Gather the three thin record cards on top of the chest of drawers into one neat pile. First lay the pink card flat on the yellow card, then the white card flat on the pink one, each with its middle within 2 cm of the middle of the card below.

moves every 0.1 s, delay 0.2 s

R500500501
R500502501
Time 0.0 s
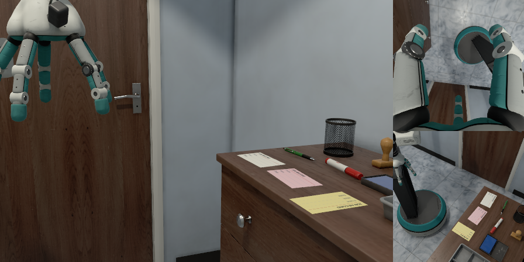C512 R452524394501600501410500543158t500410647i585472647m553573647r447573647l415472647e393387431

R500509501e500509500
R500518500e500518500
R499523500e500522500
R500522500e500521500
R500518501e498521501
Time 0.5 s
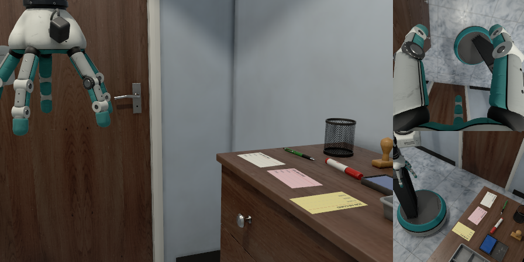C512 R452531394500600501410500543158t500410647i585472647m553573647r447573647l415472647e394393430

R500511501e497515502
hold
hold
hold
hold
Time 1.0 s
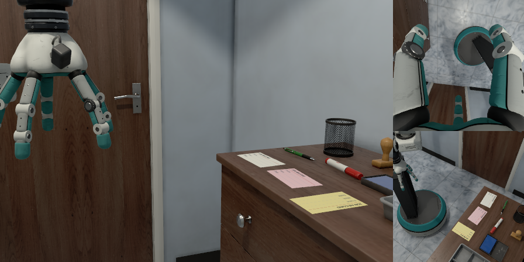C512 R452536394501600501410500543158t500410647i585472647m553573647r447573647l415472647e393399431

hold
Ri501500499l499500499
Ri508498496l492498496
Ri516495491l484495491
Ri523492486l477492486
hold
Ri513496490l487496490
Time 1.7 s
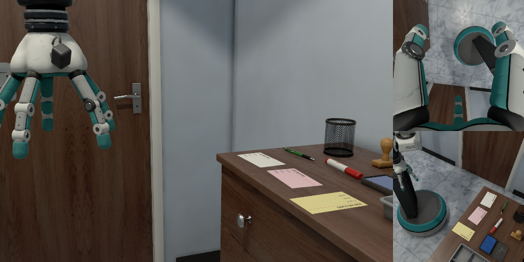C512 R452536394500600501410500543158t500410647i596469641m553573647r447573647l404469641e393399431

hold
hold
hold
R511501510500492501500t500503500m498498500r502498500
R522503520501484501500t500503501m499498501r501498501
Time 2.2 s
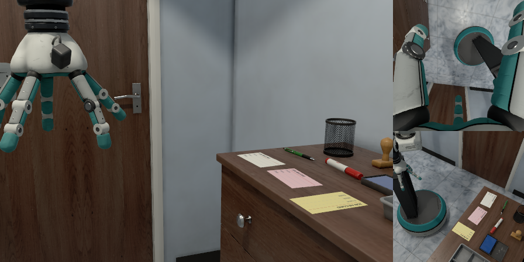C512 R452536394500600501410500543158t500410647i613464629m553573647r447573647l387464629e393399431

R527504524501481501500t500511503i497501503m494492503r506492503l503501503
R527503524502482501500t500502500i500499500m499498500r501498500l500499500
R527503524502482501500t500502501i499500500m498498501r502498501l501500500
R527503524501481501500t500510502i498501502m495493502r505493502l502501502
R528504524501481501500t500499499i501500499m501501499r499501499l499500499
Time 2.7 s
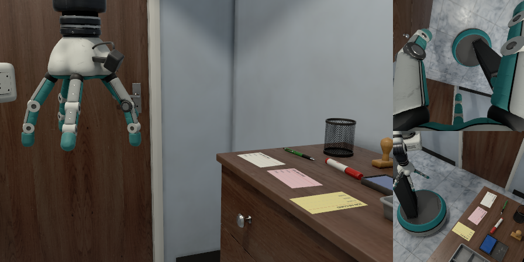C512 R464538405498600502401497515150t500417648i612463630m549567648r451567648l388463630e402401431

R528504524502481501500t500502500i499500501m499498500r501498500l501500501
R527504525502482501500t500493497i501500499m504505497r496505497l499500499
R527504525502482500500t500496498i502499498m502503498r498503498l498499498
R528504525502481500500
R528504525502481500500
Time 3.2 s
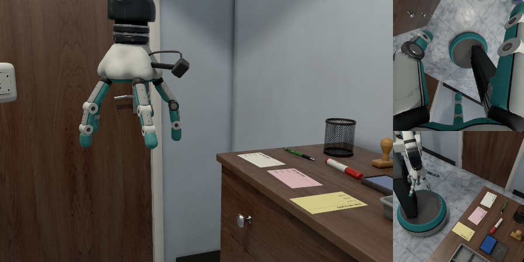C512 R479540418494600503402495480149t500418648i610464632m549567648r451567648l390464632e414406433

R528505525501482500500i501500499l499500499
R528505525501482499500
R528505526502482499500
R528505526502482500500i502499498l498499498
R528505525502481500500
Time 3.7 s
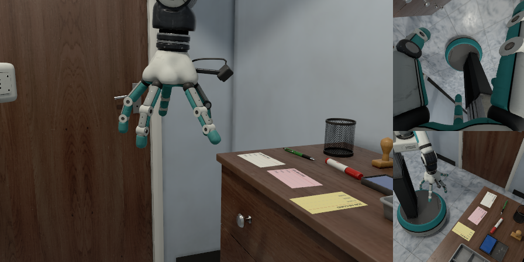C512 R495543432493600503416495447154t500415646i611464631m550569647r450569647l389464631e426412438

R528505525502481499500i502499498l498499498
R527506524502482499500
R526506524502482499500
R526506523502482498500
R525506522502483498500
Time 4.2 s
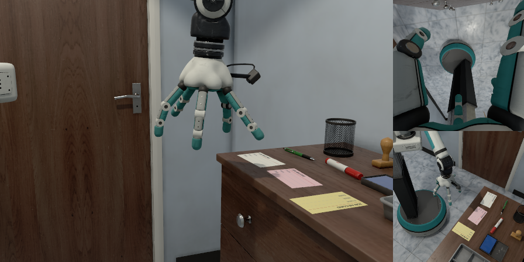C512 R510546445491600503439497421154t500415646i613463629m550569647r450569647l387463629e437421443

R523506522502483499500
R523506521502483499500
R522506520502484498500
R521506519502484498500
R520505519502484498500
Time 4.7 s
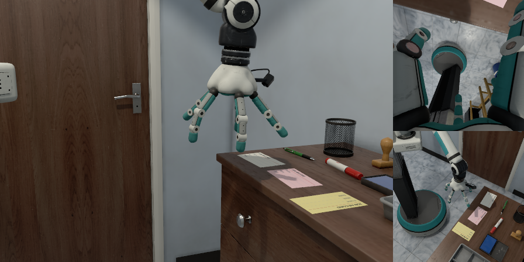C512 R524550458492600504468501405154t500415646i613463629m550569647r450569647l387463629e446432449

R519506518502484498500
R518506517502484498500
R518506516502484499500
R518506515502484498500
R516507514502485498500
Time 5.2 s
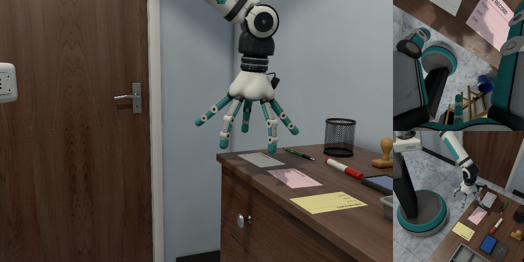C512 R535554468493600504499504400154t500415646i613463629m550569647r450569647l387463629e452443453

R515506514502485498500
R514507513501485498500
R513507512501485498500
R512507511502485498500
R512507511502485498500
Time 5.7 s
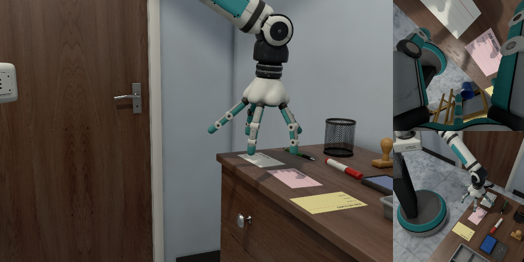C512 R545558476494600505528507404154t500415646i613463629m550569647r450569647l387463629e457454457

R511507510502485499500
R510508509502485499500
R508507508501486498500
R504504505501492498500
R500500501
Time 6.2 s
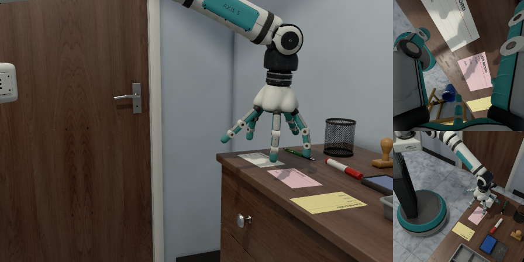C512 R551563482494600507554509416154t500415646i613463629m550569647r450569647l387463629e461467459

hold
R499498499500500500500
hold
hold
hold
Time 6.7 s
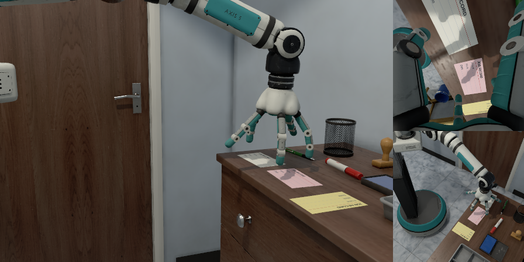C512 R552563483495600507558509419154t500415646i613463629m550569647r450569647l387463629e461468459

hold
R497498499
hold
hold
R498498499
hold
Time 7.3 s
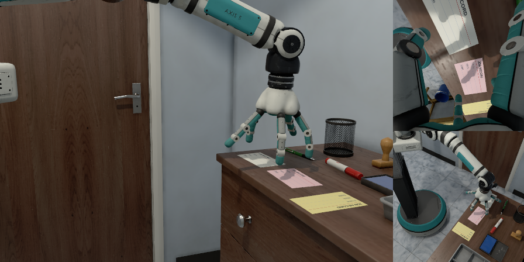C512 R552564482495600507558509419154t500415646i613463629m550569647r450569647l387463629e461467459

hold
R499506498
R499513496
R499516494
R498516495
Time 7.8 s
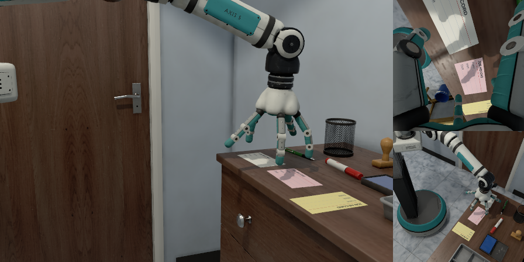C512 R552566482495600507558509419154t500415646i613463629m550569647r450569647l387463629e461469459

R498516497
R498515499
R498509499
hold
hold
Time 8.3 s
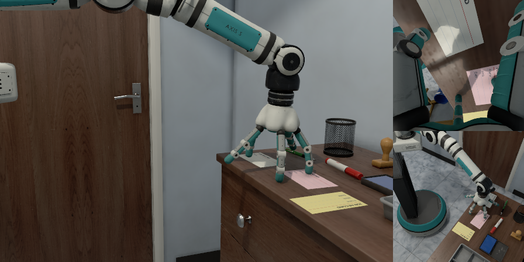C512 R552573480496600507558508419154t500415646i613463629m550569646r450569646l387463629e462473458

hold
R503488498502494498500t500504500m498496500r502497500
R509473497504489494500t500507500m496493500r504494500
R513464496504486491500t500510500m494491500r506492500
R512466496503485491500t500509500m494492500r507491500
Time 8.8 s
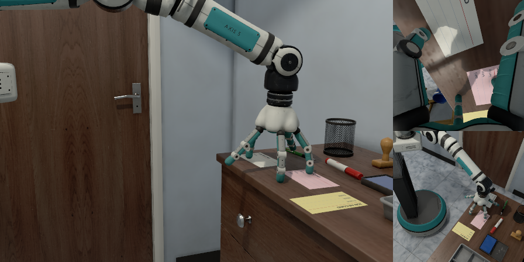C512 R554571480499600507563507422150t500417647i613463629m549567646r451567647l387463629e461468458

R513471496502485491500t500507500m494492500r507491500
R514478496501485490500t500505500m493491500r507491500
R516486496501486490500t500505500m493491500r507491500
R516493496500486490500t500506500m497496500r503496500
R518498495499485489500t500508500m497496500r503496500
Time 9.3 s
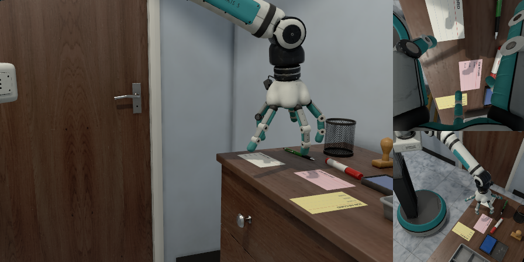C512 R562556478513598513582496443119t500430647i613463629m539554646r461554646l387463629e459459455

R519499495499485489500t500508500m497496500r502496500
R520500495499486489500t500498500m498498500r501498500
R521501495498487488500t500506500i498501502m494491500r506491500l502501502
R521501494497487488500t500499500i500501500m499499500r501499500l500501500
R520502495496487489500t500504500
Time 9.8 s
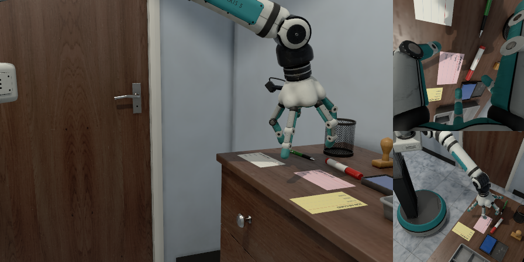C512 R574556476528594517592479467105t500436647i613463629m535548646r465548646l387463629e461463453

R518502496496487489500t500502500i501500499l499500499
R516503496495486489500
R514502496494486489500
R511503497494487489500
R509504497494487490500
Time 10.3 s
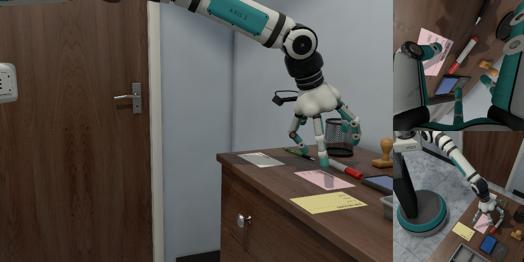C512 R585558474542589519591458494100t500441647i613464629m534547646r466547646l387464629e462470451

R508505497493487491500
R507506498492487491500
R504507498492488492500
R501504499495492495500
hold
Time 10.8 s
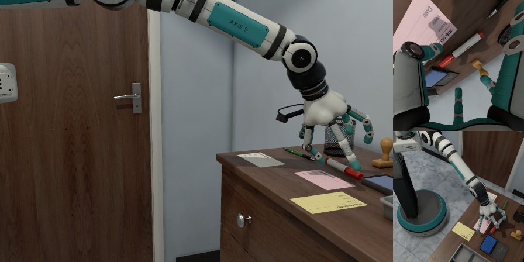C512 R591561473552583519580444522100t500442647i613464629m534547646r466547646l387464629e463473451

R499498499500500499500
hold
hold
R505498495501500497500
R511497490502500494500
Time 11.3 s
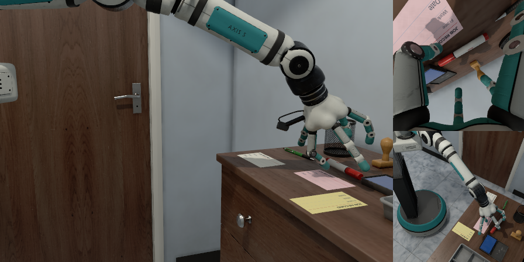C512 R591562473554582519577443528100t500442647i613464629m534547646r466547646l387464629e463473451

R514498488503500492500
R513500490503500491500
R509504493502500494500
R504508496501500497500
R501510498
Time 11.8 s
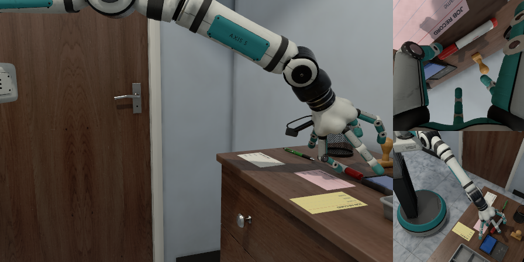C512 R598562468563574522570433525100t500442647i613464629m534547646r466547646l387464629e464479448

R498509499
R492505500
R485503500
R479501501
R475500501t500494500
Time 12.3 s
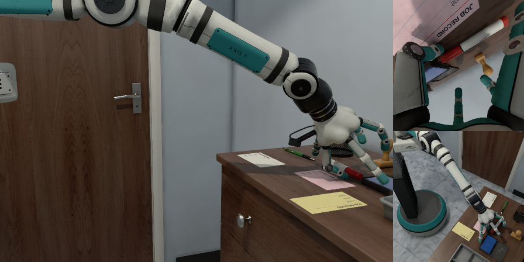C512 R598566468564573523569432525097t500446646i613464629m534547646r466547646l387464629e464477448

R473500501t500493500
R473501501t500493500
R475501500t500493501
R478500500t500492501
R487491500
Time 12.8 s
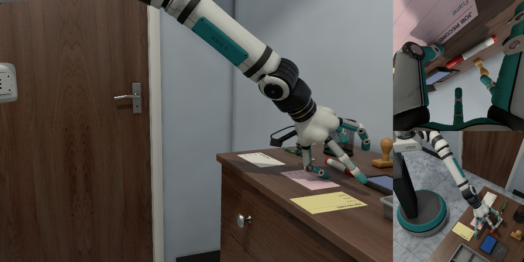C512 R586566468565573523569432525097t500445646i613464629m534547646r466547646l387464629e461461448

R494484501t500492500
R498486501t500497500
R498494500t500503500
Rt500505500
hold
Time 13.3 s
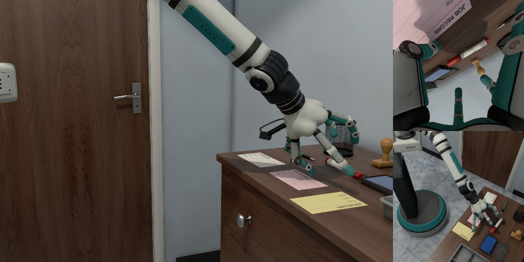C512 R582561468564573523569432525103t500437647i613464629m534547646r466547646l387464629e459456448

R498498500501501501500t500499500m502503500r498503500
R494496501506503504500t500494500m504505500r496505500
R489494502510505508500t500491500m506508500r494508500
R487494502512506510500t500489500m507509500r494509500
R487495502512507511500t500489500m507509500r493509500
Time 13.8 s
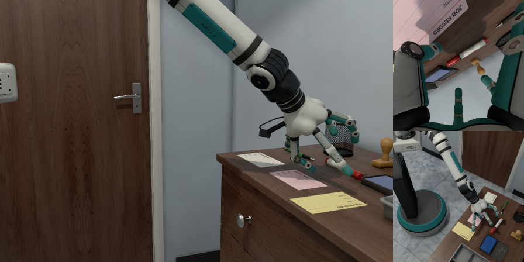C512 R580561469562575525573434519108t500438647i613464629m536550646r464550647l387464629e458454447

R487496503511508512500t500488500m507509500r493509500
R487496503510508513500t500489500m507509500r493509500
R486497503509508513500t500490500m506509500r494509500
R486499503508508514500t500493500m504506500
R486500503506509514500t500496500r498503500
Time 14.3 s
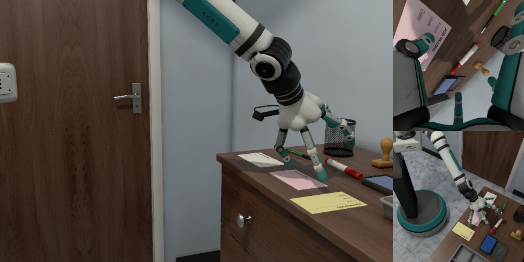C512 R573559471548581533587450495143t500420647i613464629m547564647r453564647l387464629e458452446

R486500503505509514500t500499500
R485501504504509514500
R485503504503510515500
R485504504502510515500
R486505504501511514500
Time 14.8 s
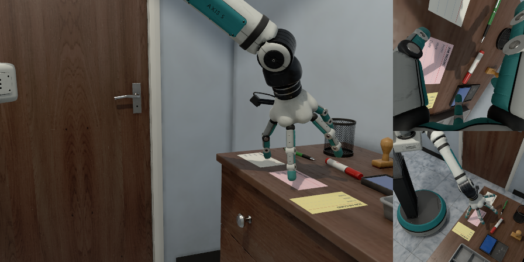C512 R566560473532588534594476475154t500415647i613464629m550569647r450569647l387464629e458453447

R487505504499511514500
R487506503498511514500
R488506503497512513500
R489505503496512512500
R490505503495512511500
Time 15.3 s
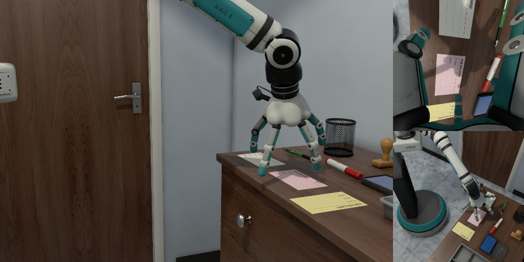C512 R559564475514595529590500456154t500415647i613464629m550569647r450569647l387464629e460458449

R491505503494513510500
R492506503493513509500
R493506502492513509500
R494507502491514508500
R495506502491513506500
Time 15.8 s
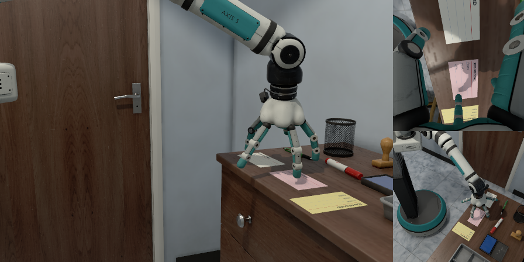C512 R554568476500599516575510435154t500415647i613464629m550569647r450569647l387464629e461466454

R496503501494508503500
hold
R498498499500500500500
hold
R499501500
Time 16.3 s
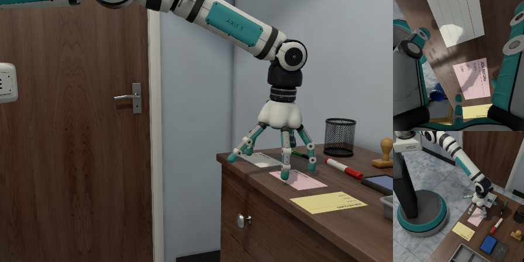C512 R552570476495600506563508423154t500415647i613464629m550569647r450569647l387464629e462471457

R499508500
R497514499500499500500
R492511493500494500500
R485505487501489500500
R481504483501486501500
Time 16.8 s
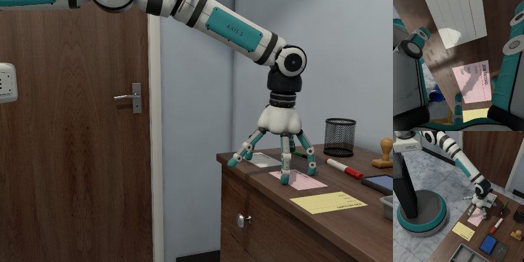C512 R552574476495600505566507425154t500415647i613464629m550569646r451568647l387464629e462472457

R480504482502485502500
R481504483502484502500r497500500
R480504484502484501500
R480504484502483502500r496500500
R481503483502482502500m498498501
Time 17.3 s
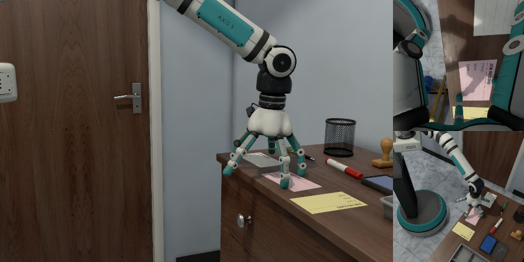C512 R543574468495600503585506448155t500415647i613464629m551570646r452570647l387464629e460460454

R484503482501482502500m498497501r497498500
R486503483501482503500
R489503484501481503500m497496502r499497500
R491503484501481503500m497495502
R493503485501482503500m497495502
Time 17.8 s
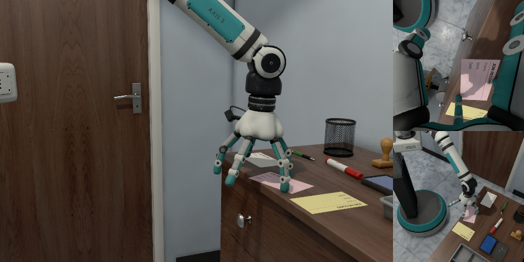C512 R537574459494600501598506480156t500415647i613464629m551571646r450569646l387464629e458453450

R495503486501482502500m497494502
R496503487501481502500r499501500
R498503489500481503500m497494502r500502500
R500503490500481503500m497494502r501503500
R501503491500480503500
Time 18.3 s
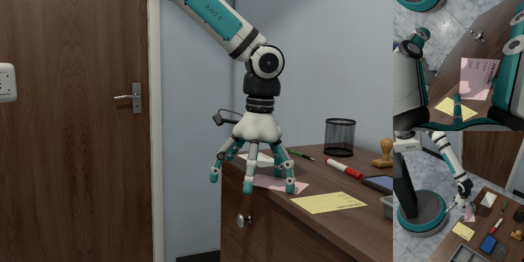C512 R536574452494600498599507514155t500415647i613464629m550571646r448567646l387464629e457452448

R500503492500480502500m498492502r502502500
R501503493499481502500r503502500
R502503493499481502500
R502503493499480502500m498492502r503501500
R502503494499480502500r502500501
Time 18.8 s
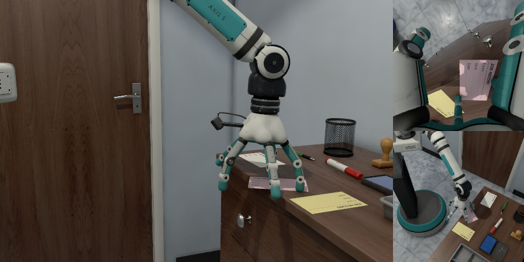C512 R539574448494600497588506547155t500415647i613464629m549570646r450570646l387464629e458454446

R502503494498480502500m499492503
R503503494498480502500
R503502495498481502500r502499501
R500494497498488502500m500491502r501499500
R498487499
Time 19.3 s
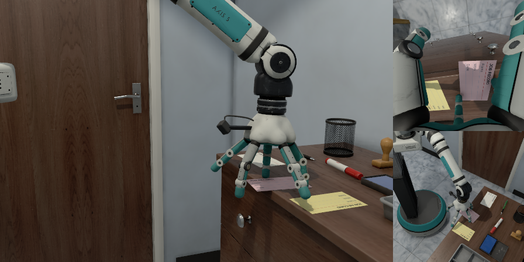C512 R542574445496600495566507575155t500415647i613464629m549569647r450570647l387464629e459456445

R499487500m500499500r500499500
Rm501505499r499500500
Rm501506499
Rm501505499
R498499500500500499500t500502500m500502499r500499500
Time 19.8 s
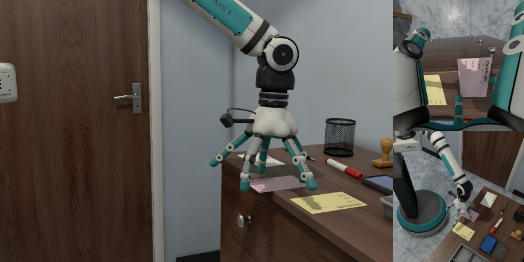C512 R542570445494600493563509577152t500415647i613464629m550566648r451569647l387464629e458454445

R497500500499501497500t500506500m497498499r502496500
R496500501499502494500t500509500m495494500r504493500
R495500502499502492500t500510500m494492500r506492500
R494500502500503492500t500508499m494492499r506491499
R494501502500503492500t500506499m494492499r506492499
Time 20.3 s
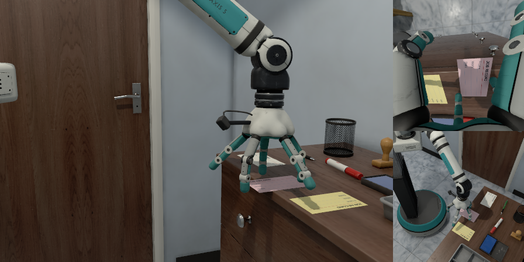C512 R541571445502600492565505576137t500424647i613464629m545563647r455562647l387464629e456449446

R494501501500502491500t500505500m494492500r506491500
R494501502501502490500t500505500m494492500r506491500
R494501502501503490500t500506500m493491500r507491500
R495501502502503490500t500508500m493490500r507491500
R495501502503503489500t500508500m493490500r507491500
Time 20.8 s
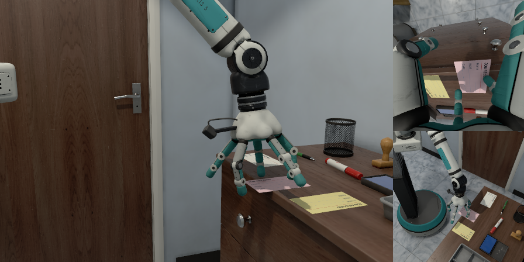C512 R539572446518598492569493572110t500433646i613464629m536550647r464549646l387464629e452441447

R495501501503504488500t500508500m493490500r507490500
R494502501504504488500t500508500m493490500r507490500
R494502502506504487500t500508500m493490500r507490500
R495503502507504486500t500509500m493490500r507491500
R495503502508504486500t500510500m493491500r507491500
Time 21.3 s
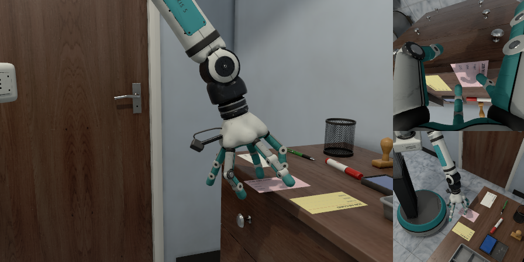C512 R538573448539592498570472566078t500446647i613464629m526535647r474535647l387464629e449436446

R495503503510504486500t500511500m493491500r507491500
R495503502511504486500t500511500m493491500r507490500
R495503502511504486500t500511500m493490500r507490500
R496503502512504487500t500511500m497495500r503496500
R497503503513504487500t500511500m497495500r503496500
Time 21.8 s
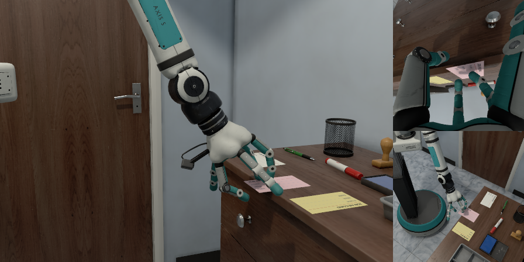C512 R536575449562578509564444553045t500462647i613464629m516522647r484522647l387464629e449436443

R497503503514503487500t500511500r502497500
R498503503514503488500t500503499m498497499r502497499
R498503502514503489500t500508496i497501503m494492496r506492496l503501503
R498503502514502489500t500502500i500499500m499500500r500499500l500499500
R499503503514501488500m501501501r499501501
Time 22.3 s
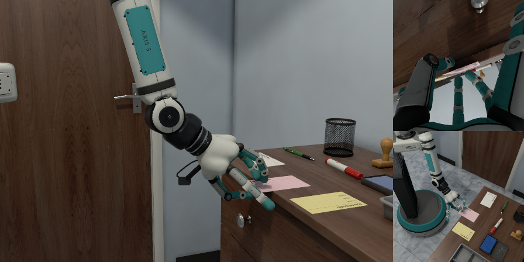C512 R536576451578559522552420531027t500475645i613464629m512516646r488516646l387464629e453443439

R499502503514501489500t500500502i501499499l499499499
R498501501509501494500t500503499m499498499r502498499
Rt500509496i496502503m495493496r505493496l503501503
R499499500500500499500t500501500i500501500m500501500r500501500l500501500
Ri501500499m502503501
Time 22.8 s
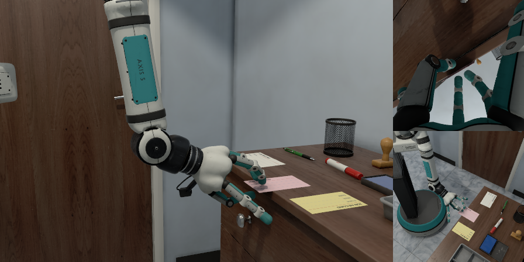C512 R536577452585543530540410514020t500481645i612463630m510514645r490514645l388463630e457452436

Rl498500498
Rr498502501l497499497
hold
R499499501
R500499501
hold
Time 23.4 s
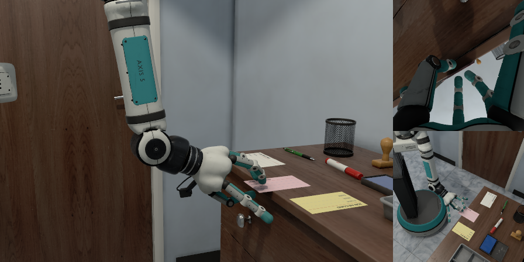C512 R536577453585542530540409514025t500479646i613463629m512517646r488517646l389464631e457452436

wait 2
Rt500503500m498498500r502498500l499499498
Rt500504500m498497500r503497500
Rt500504500m498496500r503496500
Rt500504500m497496500r503496500
Rt500504500m497496500r503496500
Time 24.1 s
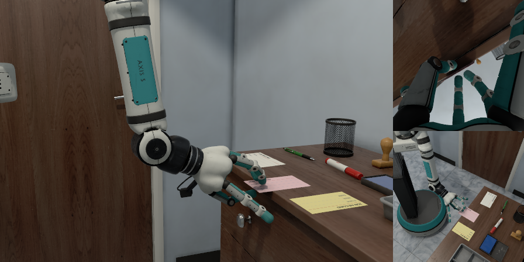C512 R537577453585542530540409514019t500483646i613463629m510514646r490514647l391464633e457452436

Rt500504500m497496500r503496500
Rt500504500m497496500r503496500
Rt500504500m497496500r503496500
Rt500504501m497496500r503495500
Rt500504500m496495500r504494501
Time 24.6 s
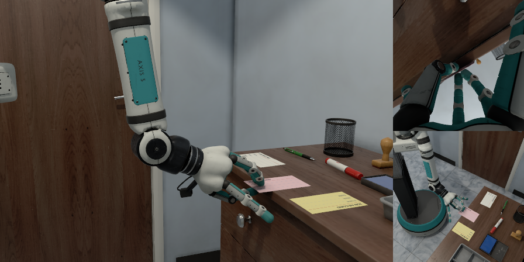C512 R537577453585542530540409514007t500489646i613463629m507509647r493509647l391465633e457452436

Rt500505500m495494501r505494501
Rt500502498r504496498
Rt500506497i498501502m495496495r505495494l497499497
Rt500508494i494502505m493493491r507492491l500501500
R499495500t500510494l503501503
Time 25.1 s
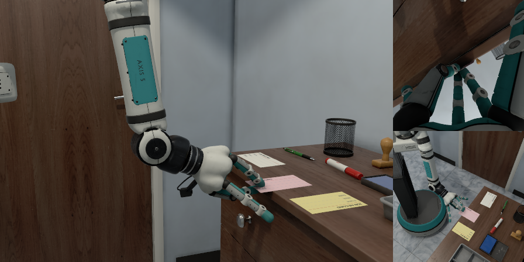C512 R537577453586542530540409514002t500490647i613464629m506506650r494506650l392465633e457452436

R500485501i494502505l505502504
R502475502i494502505l504501503
R504471503t500508496i494502505l504501503
R508469501t500507496i494502504l505501503
R511468496i494502504l504501502
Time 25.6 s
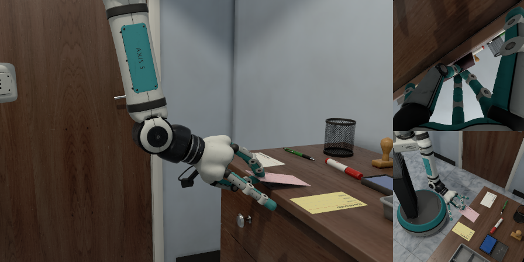C512 R538568453586542530540409514000t500493646i604467637m506506647r494506647l397467638e454445437

R514473485i493502504
R518483471i493502504l504501502
R520493460i493502504l506502503
R522498456i494502503l506502504
R522501458i495501502l506502503
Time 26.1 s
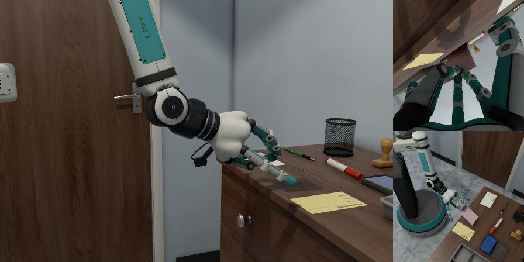C512 R547558442585543530540409514000t500494645i594470643m506506647r494506647l404469642e450439430

R519505462
R513505473l502501501
R505502488l501501500
hold
R499499501
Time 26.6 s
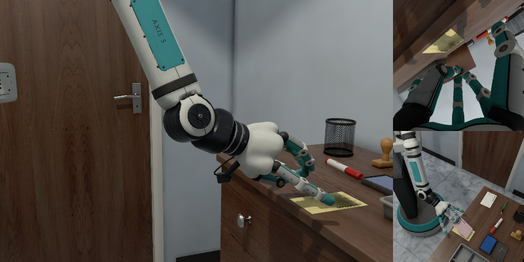C512 R556560426585542530540409514000t500494645i589471645m506506647r494506647l410471645e452445421

hold
R498505500
R495516499
R491523497
R487523496
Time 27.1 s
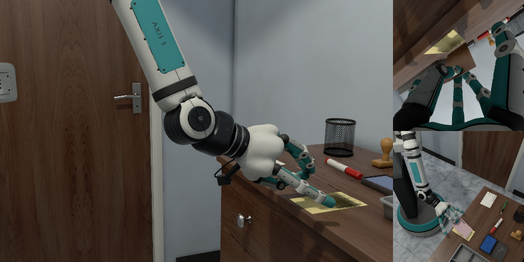C512 R555563426585543530540409514000t500494645i589471645m506506647r494506647l411471645e453448421

R486520496
R487519497
R490517497
R492514498
R494510499
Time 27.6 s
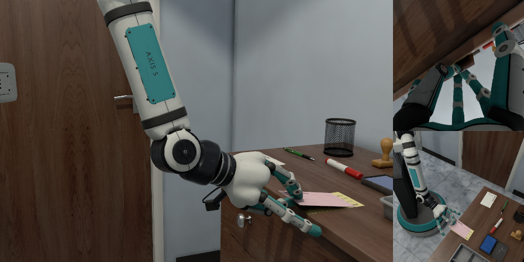C512 R549574424586542530540409514000t500492646i589471645m506506647r494506647l411471645e455455417

hold
R499500500
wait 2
Rt500504498m497497498r503496498
Rt500499500m500499500r500499500
Rm500501500r500501500
Rm500501500r500501500
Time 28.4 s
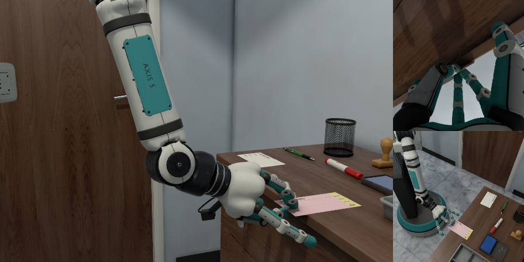C512 R548577423586542530540409514002t500491647i589471645m507507647r494507648l411471645e456457417

Rt500499499m500501499r499501499
Ri502500499m500501499r499501499l498499499
Rt500495499i503499499m502504499r497504499l497499499
Rt500492501i513496493m503506500r496507500l487496493
Rt500490501i516495490m505508500r494509500l484495490
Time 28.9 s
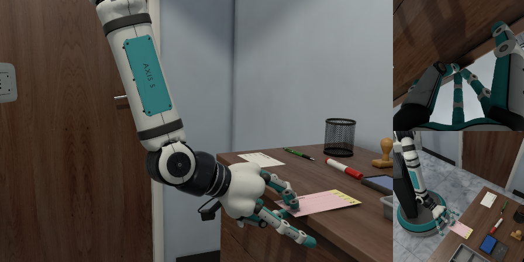C512 R548577423585542530540409514007t500488646i590470644m508509647r493509647l409471644e456457417

Rt500489501i515495490m506510500r494510500l485495490
Rt500492500i511496491m505508500r495508500l489496491
Ri508498494l492497494
Ri505499496
hold
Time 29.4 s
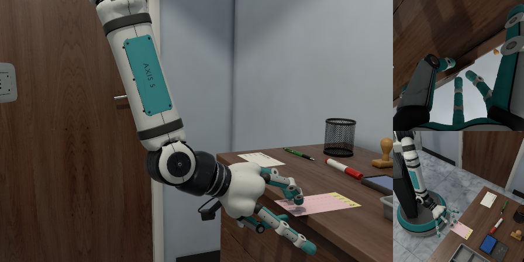C512 R548577423585542530540409514034t500475647i610464632m515520647r485520647l390465632e456457417

R493499498l499500499
R483500495i501500499
R478505493
R481512494i502499498
R490513497
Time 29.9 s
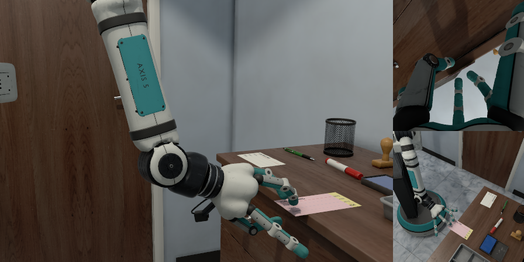C512 R543578421586542530540409514036t500474647i611464631m515521647r485521647l388464629e455456414

R503507501
R511502505
R513499506
R512499505
R510499504
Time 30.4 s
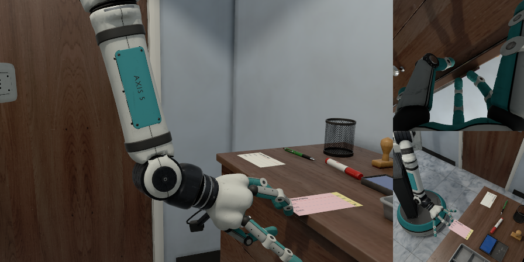C512 R544582422586542530540409514036t500474647i613463629m515521647r485521647l387464629e456460415

R506499503
hold
hold
R497491504501503505500t500499500m501502500r499501500
R495482507501506510500t500495500m503504500r497504500
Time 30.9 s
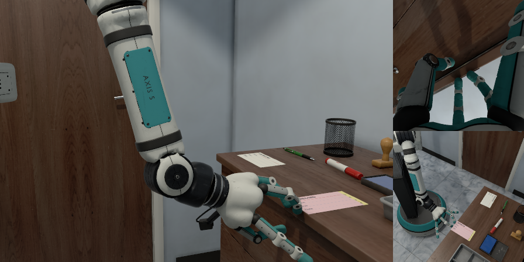C512 R547582423585542530540409514035t500474647i613463629m515521647r485521647l387464629e457461416

R494478510501508512500t500492500m505507500r495507500
R493479513501509513500t500490500m506509500r494509500
R494477519501509513500t500489500m507509500r493509500
R496474526501508512500t500489500m507510500r493510500
R497473534502507511500t500489500m507510500r493510500
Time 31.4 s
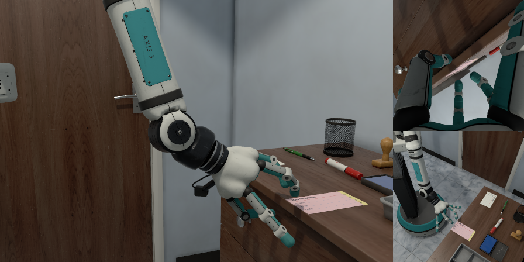C512 R544572429578559519560420505057t500463647i613463629m521529647r479529647l387464629e452443426

R498474541502507511500t500489500m507510500r493510500
R498479545502507512500t500489500m507510500r493509500
R499485547502508513500t500489500m507509500r493509500
R498493548502509513500t500489500m507509500r493510500
R497498550503509513500t500488500m507509500r493510500
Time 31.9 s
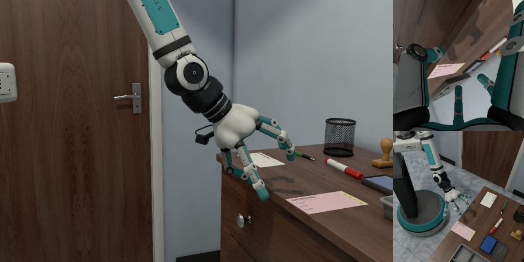C512 R543561450565575511576435492092t500446647i613463629m532544647r468543647l387464629e445430443

R498500553503509513500t500488500m507510500r493510500
R498502554503509513500t500489500m507510500r493510500
R497503552502508512500t500489500m507510500r493509500
R496503548502508511500t500488500m507509500r493509500
R497502543503508510500t500489500m507509500r493509500
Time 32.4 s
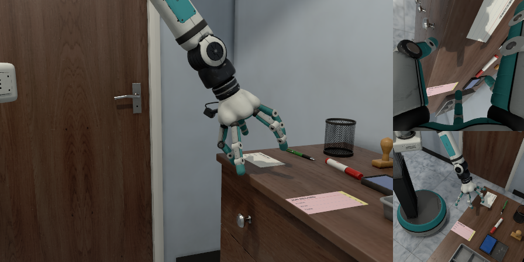C512 R542562478547588506586456476128t500428647i613463629m542558647r458558647l387464629e445432459

R497503538503508509500t500491500m505508500r494508500
R498502533502508509500t500494499
R497502530502508509500
R497502527503508508500t500500499
R498503523503509508500t500501500
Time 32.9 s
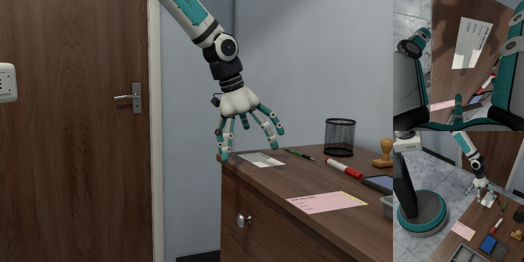C512 R540564499531595503588473461154t500414646i613463629m550569647r450569647l387464629e447440469

R498503520502509508500
R497503517502510509500
R497502515502510509500
R498503513502509508500
R498503511502509508500
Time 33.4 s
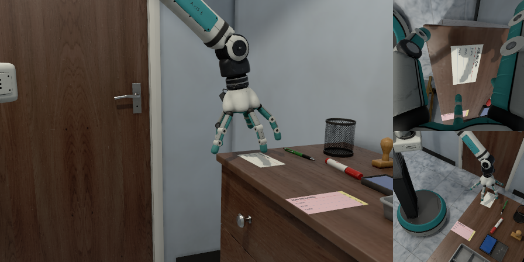C512 R539566510515599502582489444154t500415646i613463629m550569647r450569647l387464629e450449474

R497504509502509508500
R497504508502508508500
R498504507502508508500
R498503506502508508500
R498503504502508507500
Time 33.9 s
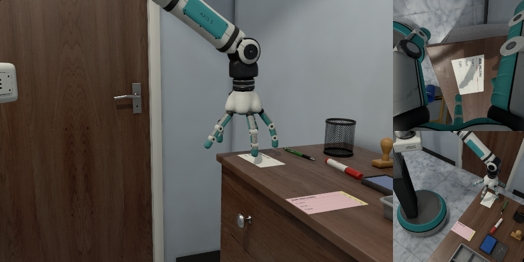C512 R538569515500600504573503431154t500415646i613463629m550569647r450569647l387464629e454461476

R498502502
R498500500501501501500
hold
hold
R499508500
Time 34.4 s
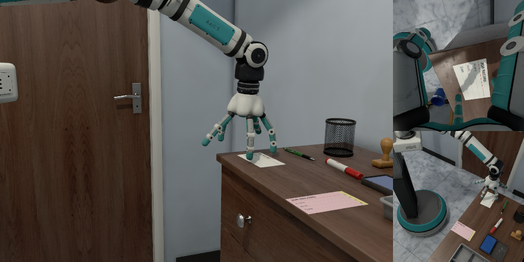C512 R537570516494600506567509426154t500415646i613463629m550569647r450569647l387464629e455466476

R498515499500499500500
R492512494500495500500
R486505487500490500500m500499500r501500500
R483505482501486501500r500501499
R483504481502485501500
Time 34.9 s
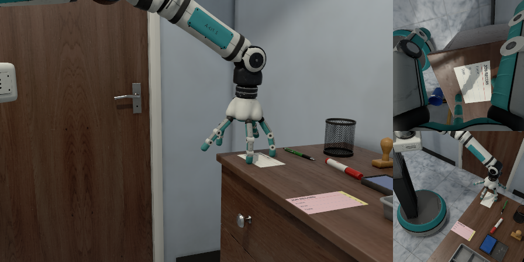C512 R535574515495600505573507432153t500415646i613463629m550569647r452569647l387464629e455464476

R482504482502485502500r498500499
R482504482501484502500r497500500
R482503482501483502500r497499500
R483503482502482502500m497496501
R485503482501482502500
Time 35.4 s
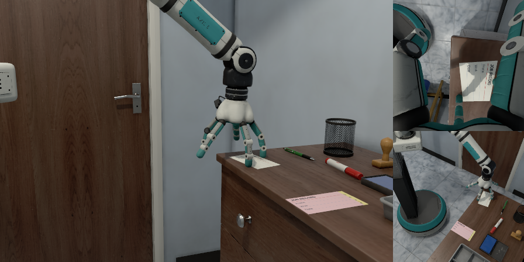C512 R527574506494600502590506457156t500415646i613463629m552571646r451571646l387464629e452454473

R487503483501482502500m497496501r497498501
R490503483501482503500m497496502r497497501
R492503483501482503500
R494503484501482503500
R496503485500482503500
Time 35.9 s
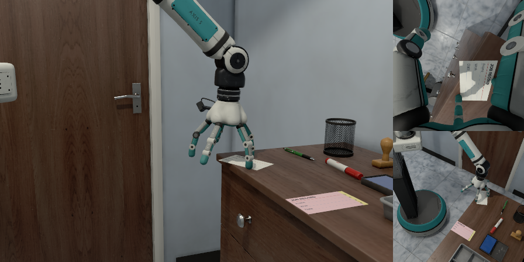C512 R522574498494600500599506490154t500415646i613463629m550569646r450568647l387464629e451448470

R498504486500482503500m498496501
R499504488500482503500r500501500
R500504489500481503500r501502500
R500503490500481503500
R501503491500481503500m499494502r502503500
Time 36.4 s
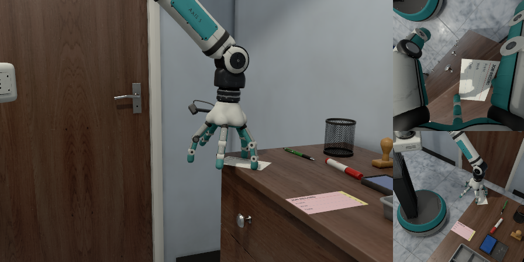C512 R523574492494600498597507523154t500415647i613463629m549571646r447566647l387464629e451447468

R502503492500481502500r503503500
R502503492499481502500m499493502
R502503492499481502500r504502500
R503503493499480502500r504502500
R503503493499480502500
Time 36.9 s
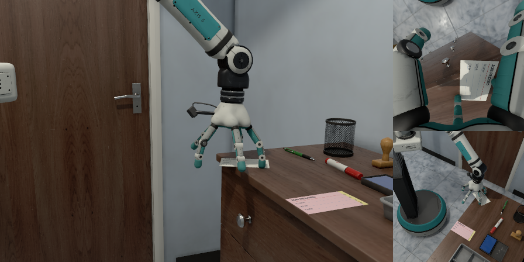C512 R525574488495600496584506554155t500415647i613463629m550570646r448569646l387464629e452448466

R503503494498481502500
R503501494498482502500m499493503r503500501
R501494496498488502500m500492503
R498486497r502499501
R498487499m499498500r499498500
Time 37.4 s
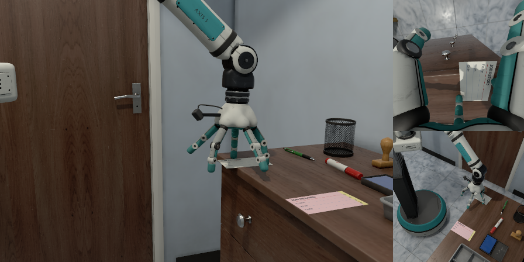C512 R528573485495600495564507576153t500415646i613463629m550566648r452571647l387464629e453449465

R498493499m500504498
Rm500506498
Rr499500500
R499499500t500502500m499501499r500499500
R497499501501501496500t500506500m497496500r502496500
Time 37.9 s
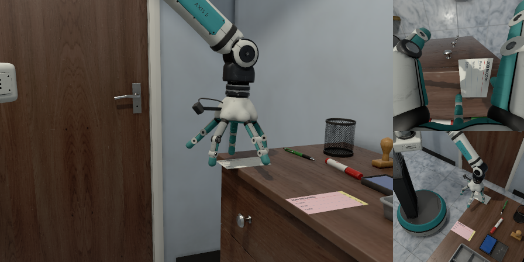C512 R528570485494600493563509577152t500415647i613463629m549568647r451569647l387464629e452447465

R495500501503503493500t500509500m495493500r505493500
R493500501504504491500t500510500m494492500r506492500
R494501501504504491500t500508500m494491500r506491500
R494501502504504490500t500506500m494491500r506491500
R494501502505505489500t500505500m494491500r506491500
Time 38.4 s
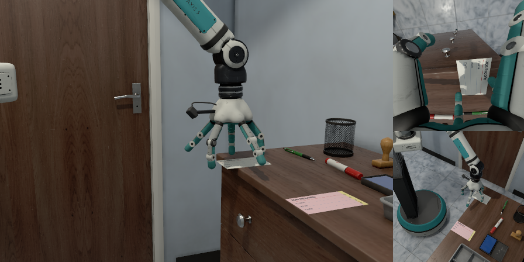C512 R526571486506600498567497574130t500427647i613463629m543559647r457560647l387464629e449441464

R494501502505505489500t500505500m493491500r506491500
R494502502506505489500t500507500m493491500r507491500
R494503502506505488500t500508500m493491500r507491500
R494502502507506487500t500508500m493490500r507491500
R494502503508506487500t500508500m493490500r507491500
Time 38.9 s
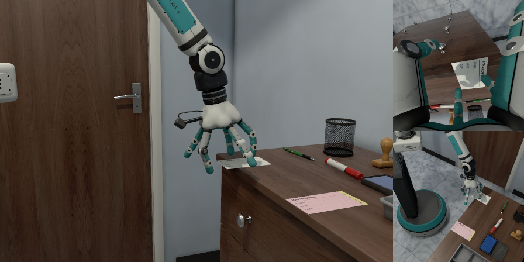C512 R524573487527596506571476566101t500437647i613463629m533546647r467546647l387464629e445434464

R494503503509506486500t500508500m493490500r507490500
R494504503510507485500t500509500m493490500r507490500
R495503503510507485500t500509500m493490500r507490500
R495503503510507485500t500510500m493490500r507490500
R496503503511506485500t500511500m493491500r507490500
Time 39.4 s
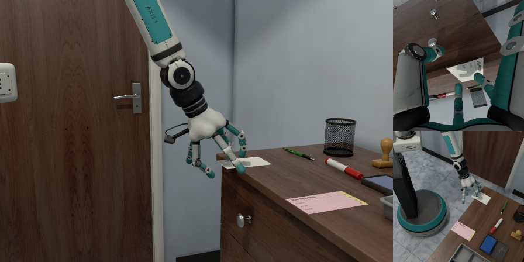C512 R523574490552584517568447550069t500450647i613463629m523531647r477532647l387464629e443432464

R497504503511506485500t500511500m493491500r507490500
R498504503512505485500t500511500m496495500r507491500
R497504503512505485500t500511500m496495499r504495499
R498503503512505485500t500511500m497496499r503496499
R499503504512504485500t500511500
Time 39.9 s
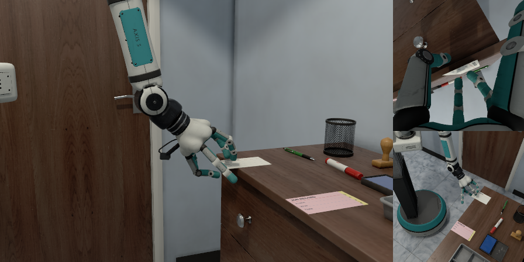C512 R522576492574562525555422529038t500467647i613463629m515520647r486519647l387464629e448440466

R499503503511503486500t500503499i499500501m498497499r503496499
R499502502507502491500t500508495i497501503m494492496r506492496l504501504
R499500500503500496500t500503500i499500500m500500501r500500501l500499500
Rt500503499m500499499r501499499l501500500
Rt500507498i498501501m498496498r503496498l502500501
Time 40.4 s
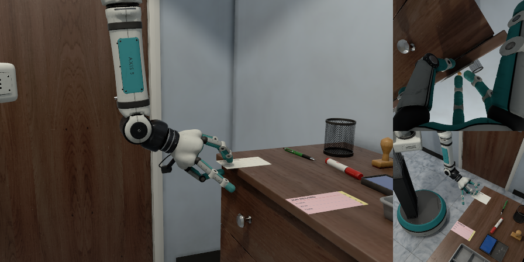C512 R523577494585542530540409514020t500479644i611464631m510514645r491513645l389464631e452450469

Rt500499501i503499497m501501501r499501501l499500499
Rt500500502m499499502r500499502
Rt500499503r500499502
Rt500503501m498498501r502497501
Rt500504500m497496500r503496500
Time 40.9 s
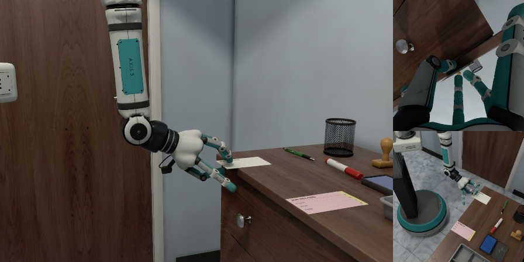C512 R522577493585542530540409514019t500480646i609464632m510514647r490513647l390464632e452450469

Rt500505500m497496500r503496500
Rt500505500m497495500r504495500
Rt500505500m497495500r504495500
Rt500505500m496495500r505494502
Rt500505500m495494501
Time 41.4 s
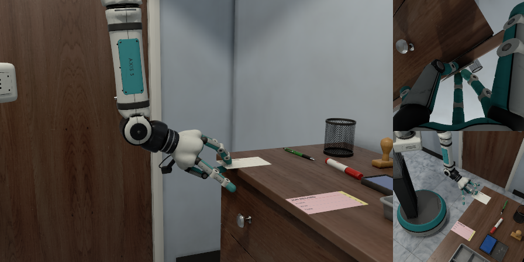C512 R522577493585542530540409514006t500487647i610464632m508509648r494507648l390464631e452450469

R499497500t500502500m494494501r504496499
R500488500t500503497i502499498m495496495r506493493l499500499
R502478501t500507494i499500501m494494492r507492492l502500501
R505469502t500510494i496502504m493495492r508492492l505502504
R508466501t500508495i494502505l506502505
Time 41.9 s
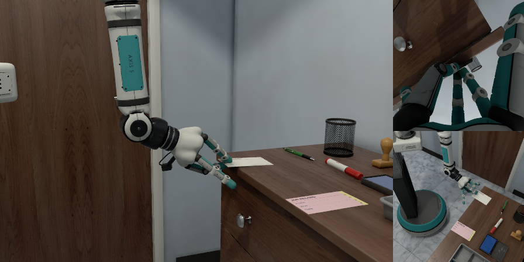C512 R523572494586542530540409514000t500489646i609464632m506504648r494504649l391465633e451446468

R511468491i493502505r508493495l504501503
R514472477i494502504l502501501
R516482462t500506497i495502504l501500501
R517491452i494502504
R518497447
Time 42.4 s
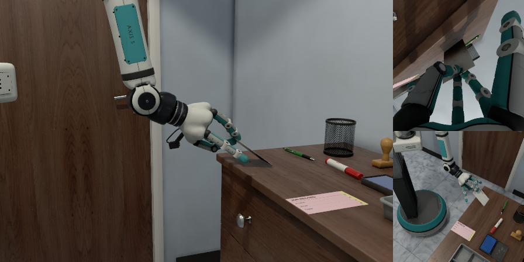C512 R530558485585542530540409514000t500492645i601467639m506504647r495504649l402468641e446434459

R518499447i498501501l499500499
R517499447i498501501
R517499448i498501501
R517500448i497501502
R518500448500499500500i497501501
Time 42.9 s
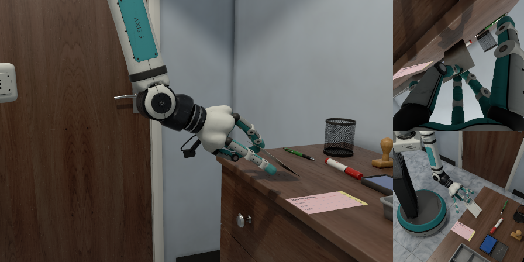C512 R540557457585542530540409514000t500492645i596469642m506504647r495504649l405469643e449436439

R518500448
R516501449
R514502455i497501501
R512504464
R507503479
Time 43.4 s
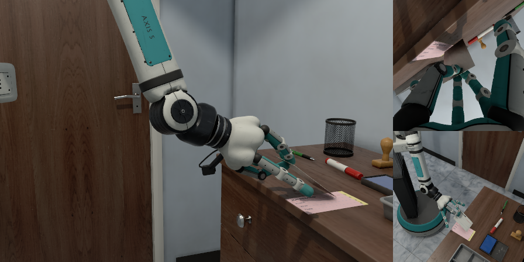C512 R550559430585542531540409514000t500492645i592470644m506504647r495504649l405469643e450442422

hold
hold
hold
hold
hold
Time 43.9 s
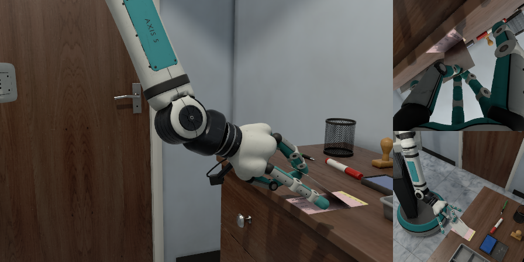C512 R552560424585542531540409514000t500492645i590471645m506504647r495504649l405469643e451444419

hold
R500499501
hold
R499499501
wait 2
R497509500
R494520499
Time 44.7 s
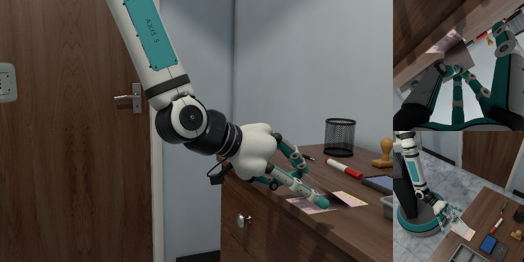C512 R552560425585542531540409514000t500492645i590471645m506504647r495504649l405469643e451444420

R492524498r508492495
R491522497
R492520498
R494519499
R497516499
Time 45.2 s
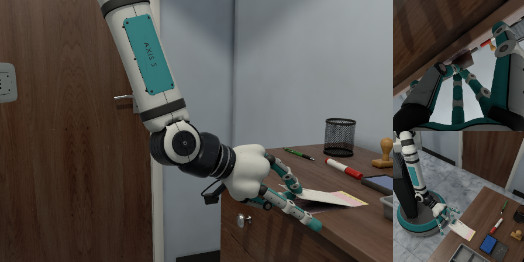C512 R549571424585542531540409514000t500491646i590471645m506504647r495504650l405469643e454453417

R498513499
R498507500
hold
hold
hold
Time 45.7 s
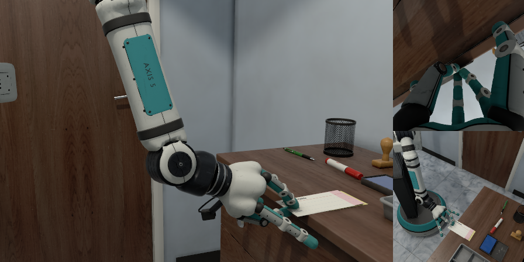C512 R548577423585542531539409514001t500490646i590471645m506505647r495504650l405469643e456457416

R499499500500500500500
hold
hold
hold
R499499500500500500500r507490493
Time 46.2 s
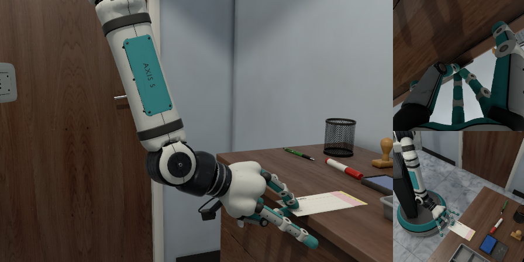C512 R548576423585541531539409514000t500490646i590471645m506504647r495504650l405469643e455457416

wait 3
Rt500506497m496496497r504493496l497499498
Rt500502499m499499499r501498499l499500499
Rt500499500m501500500r499501499l499500500
Rm501501500r498501498
Rt500499500m501501500r498501498l498499499
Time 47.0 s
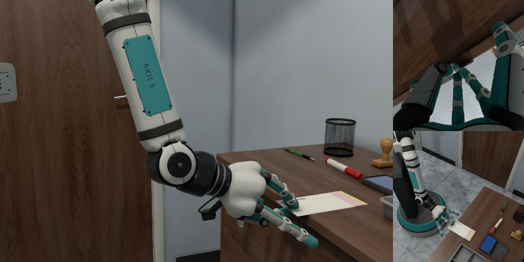C512 R548576423586541531539409514001t500489647i590471645m507504647r494505650l407470644e455457416

Rm501502500r498501499
Rt500497499i504499498m502504500r498504499l497499498
Rt500493499i511496494m503508500r495509499l492497495
Rt500490500i513496492m504510500r495510499l488496491
Rt500489500i513496492m505511500r494511500l491497493
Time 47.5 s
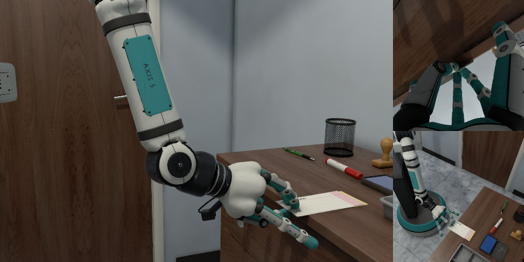C512 R548577423585542531539409514008t500486646i591471644m509507646r492507647l404469643e455457416

Rt500491500i511496492m505510500r495509500l489497491
Rt500495500i509497493l492497493
Rt500499500i507498494
Rl497499497
R497499500
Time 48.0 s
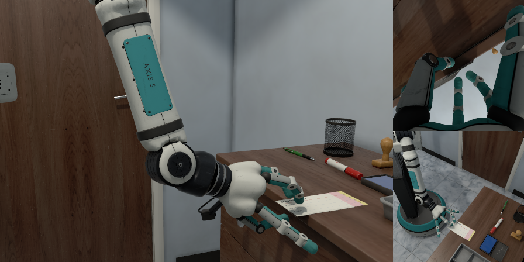C512 R548576423585541531539409514035t500473646i609465632m515520646r485520646l389464631e455457416

R488501497500500501500i501499499
R479504494
R478510494
R485514495
R498511499
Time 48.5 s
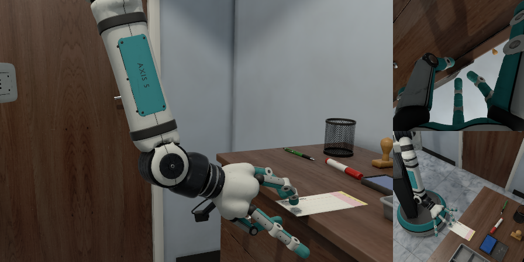C512 R543578421585542531540409514036t500474646i613463629m515521646r484521646l388464629e454457414

R509504504
R513500507
R512499506
R510499504
R508499503
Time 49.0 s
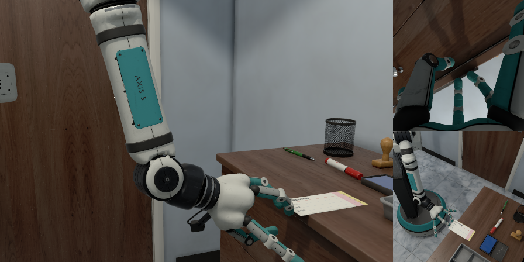C512 R544582422585542531540409514036t500474646i613463629m515521646r484521646l387464629e456461415

R504499502
hold
hold
Rm500500501r500501501
R496497499t500497500m502503501r498504501
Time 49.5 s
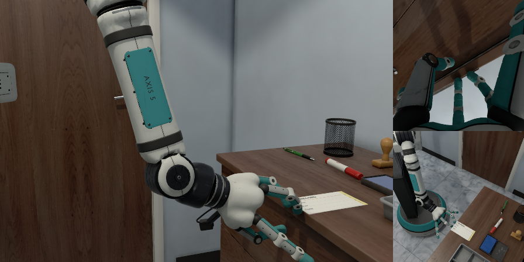C512 R547582423585542531540409514035t500474646i613463629m515521646r485520646l387464629e457461416

R484491495t500494500m505507501r495508501
R472484492t500491500m506508500r494509500
R471476491t500489500m506509500r494509500
R477469493t500489500m506509500r494508500
R485465496t500489500m507509500r493509500
R490462497t500489500m507509500r493509500
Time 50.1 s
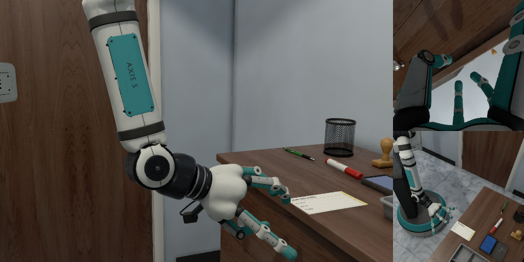C512 R537574419585542531540409514058t500463646i613463629m522530647r478530647l387464629e451450412

R494461498t500489500m507509500r493509500
R496464499
R498478501
hold
hold
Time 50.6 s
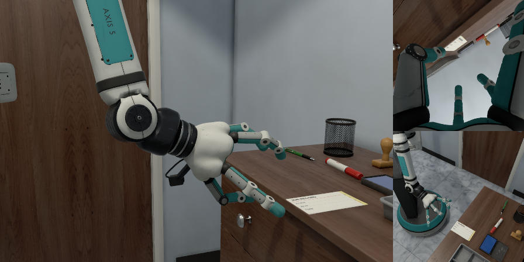C512 R533555418585542531540409514088t500448646i613463629m530542647r470542647l387464629e442434414

hold
R499499500
hold
hold
hold
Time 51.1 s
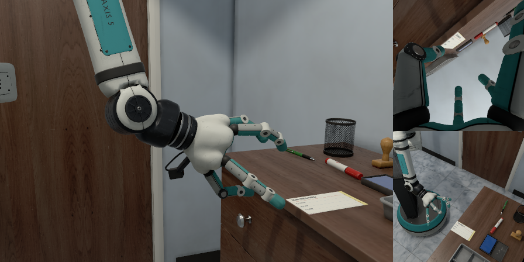C512 R533554418585542531540409514089t500447646i613463629m531543647r469542647l387464629e442434414

hold
hold
hold
hold
hold
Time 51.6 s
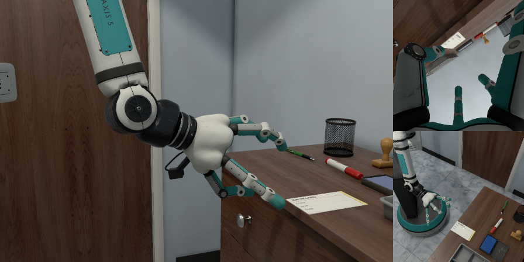C512 R533554418585542531540409514089t500447646i613463629m531543647r469542647l387464629e442434414

done
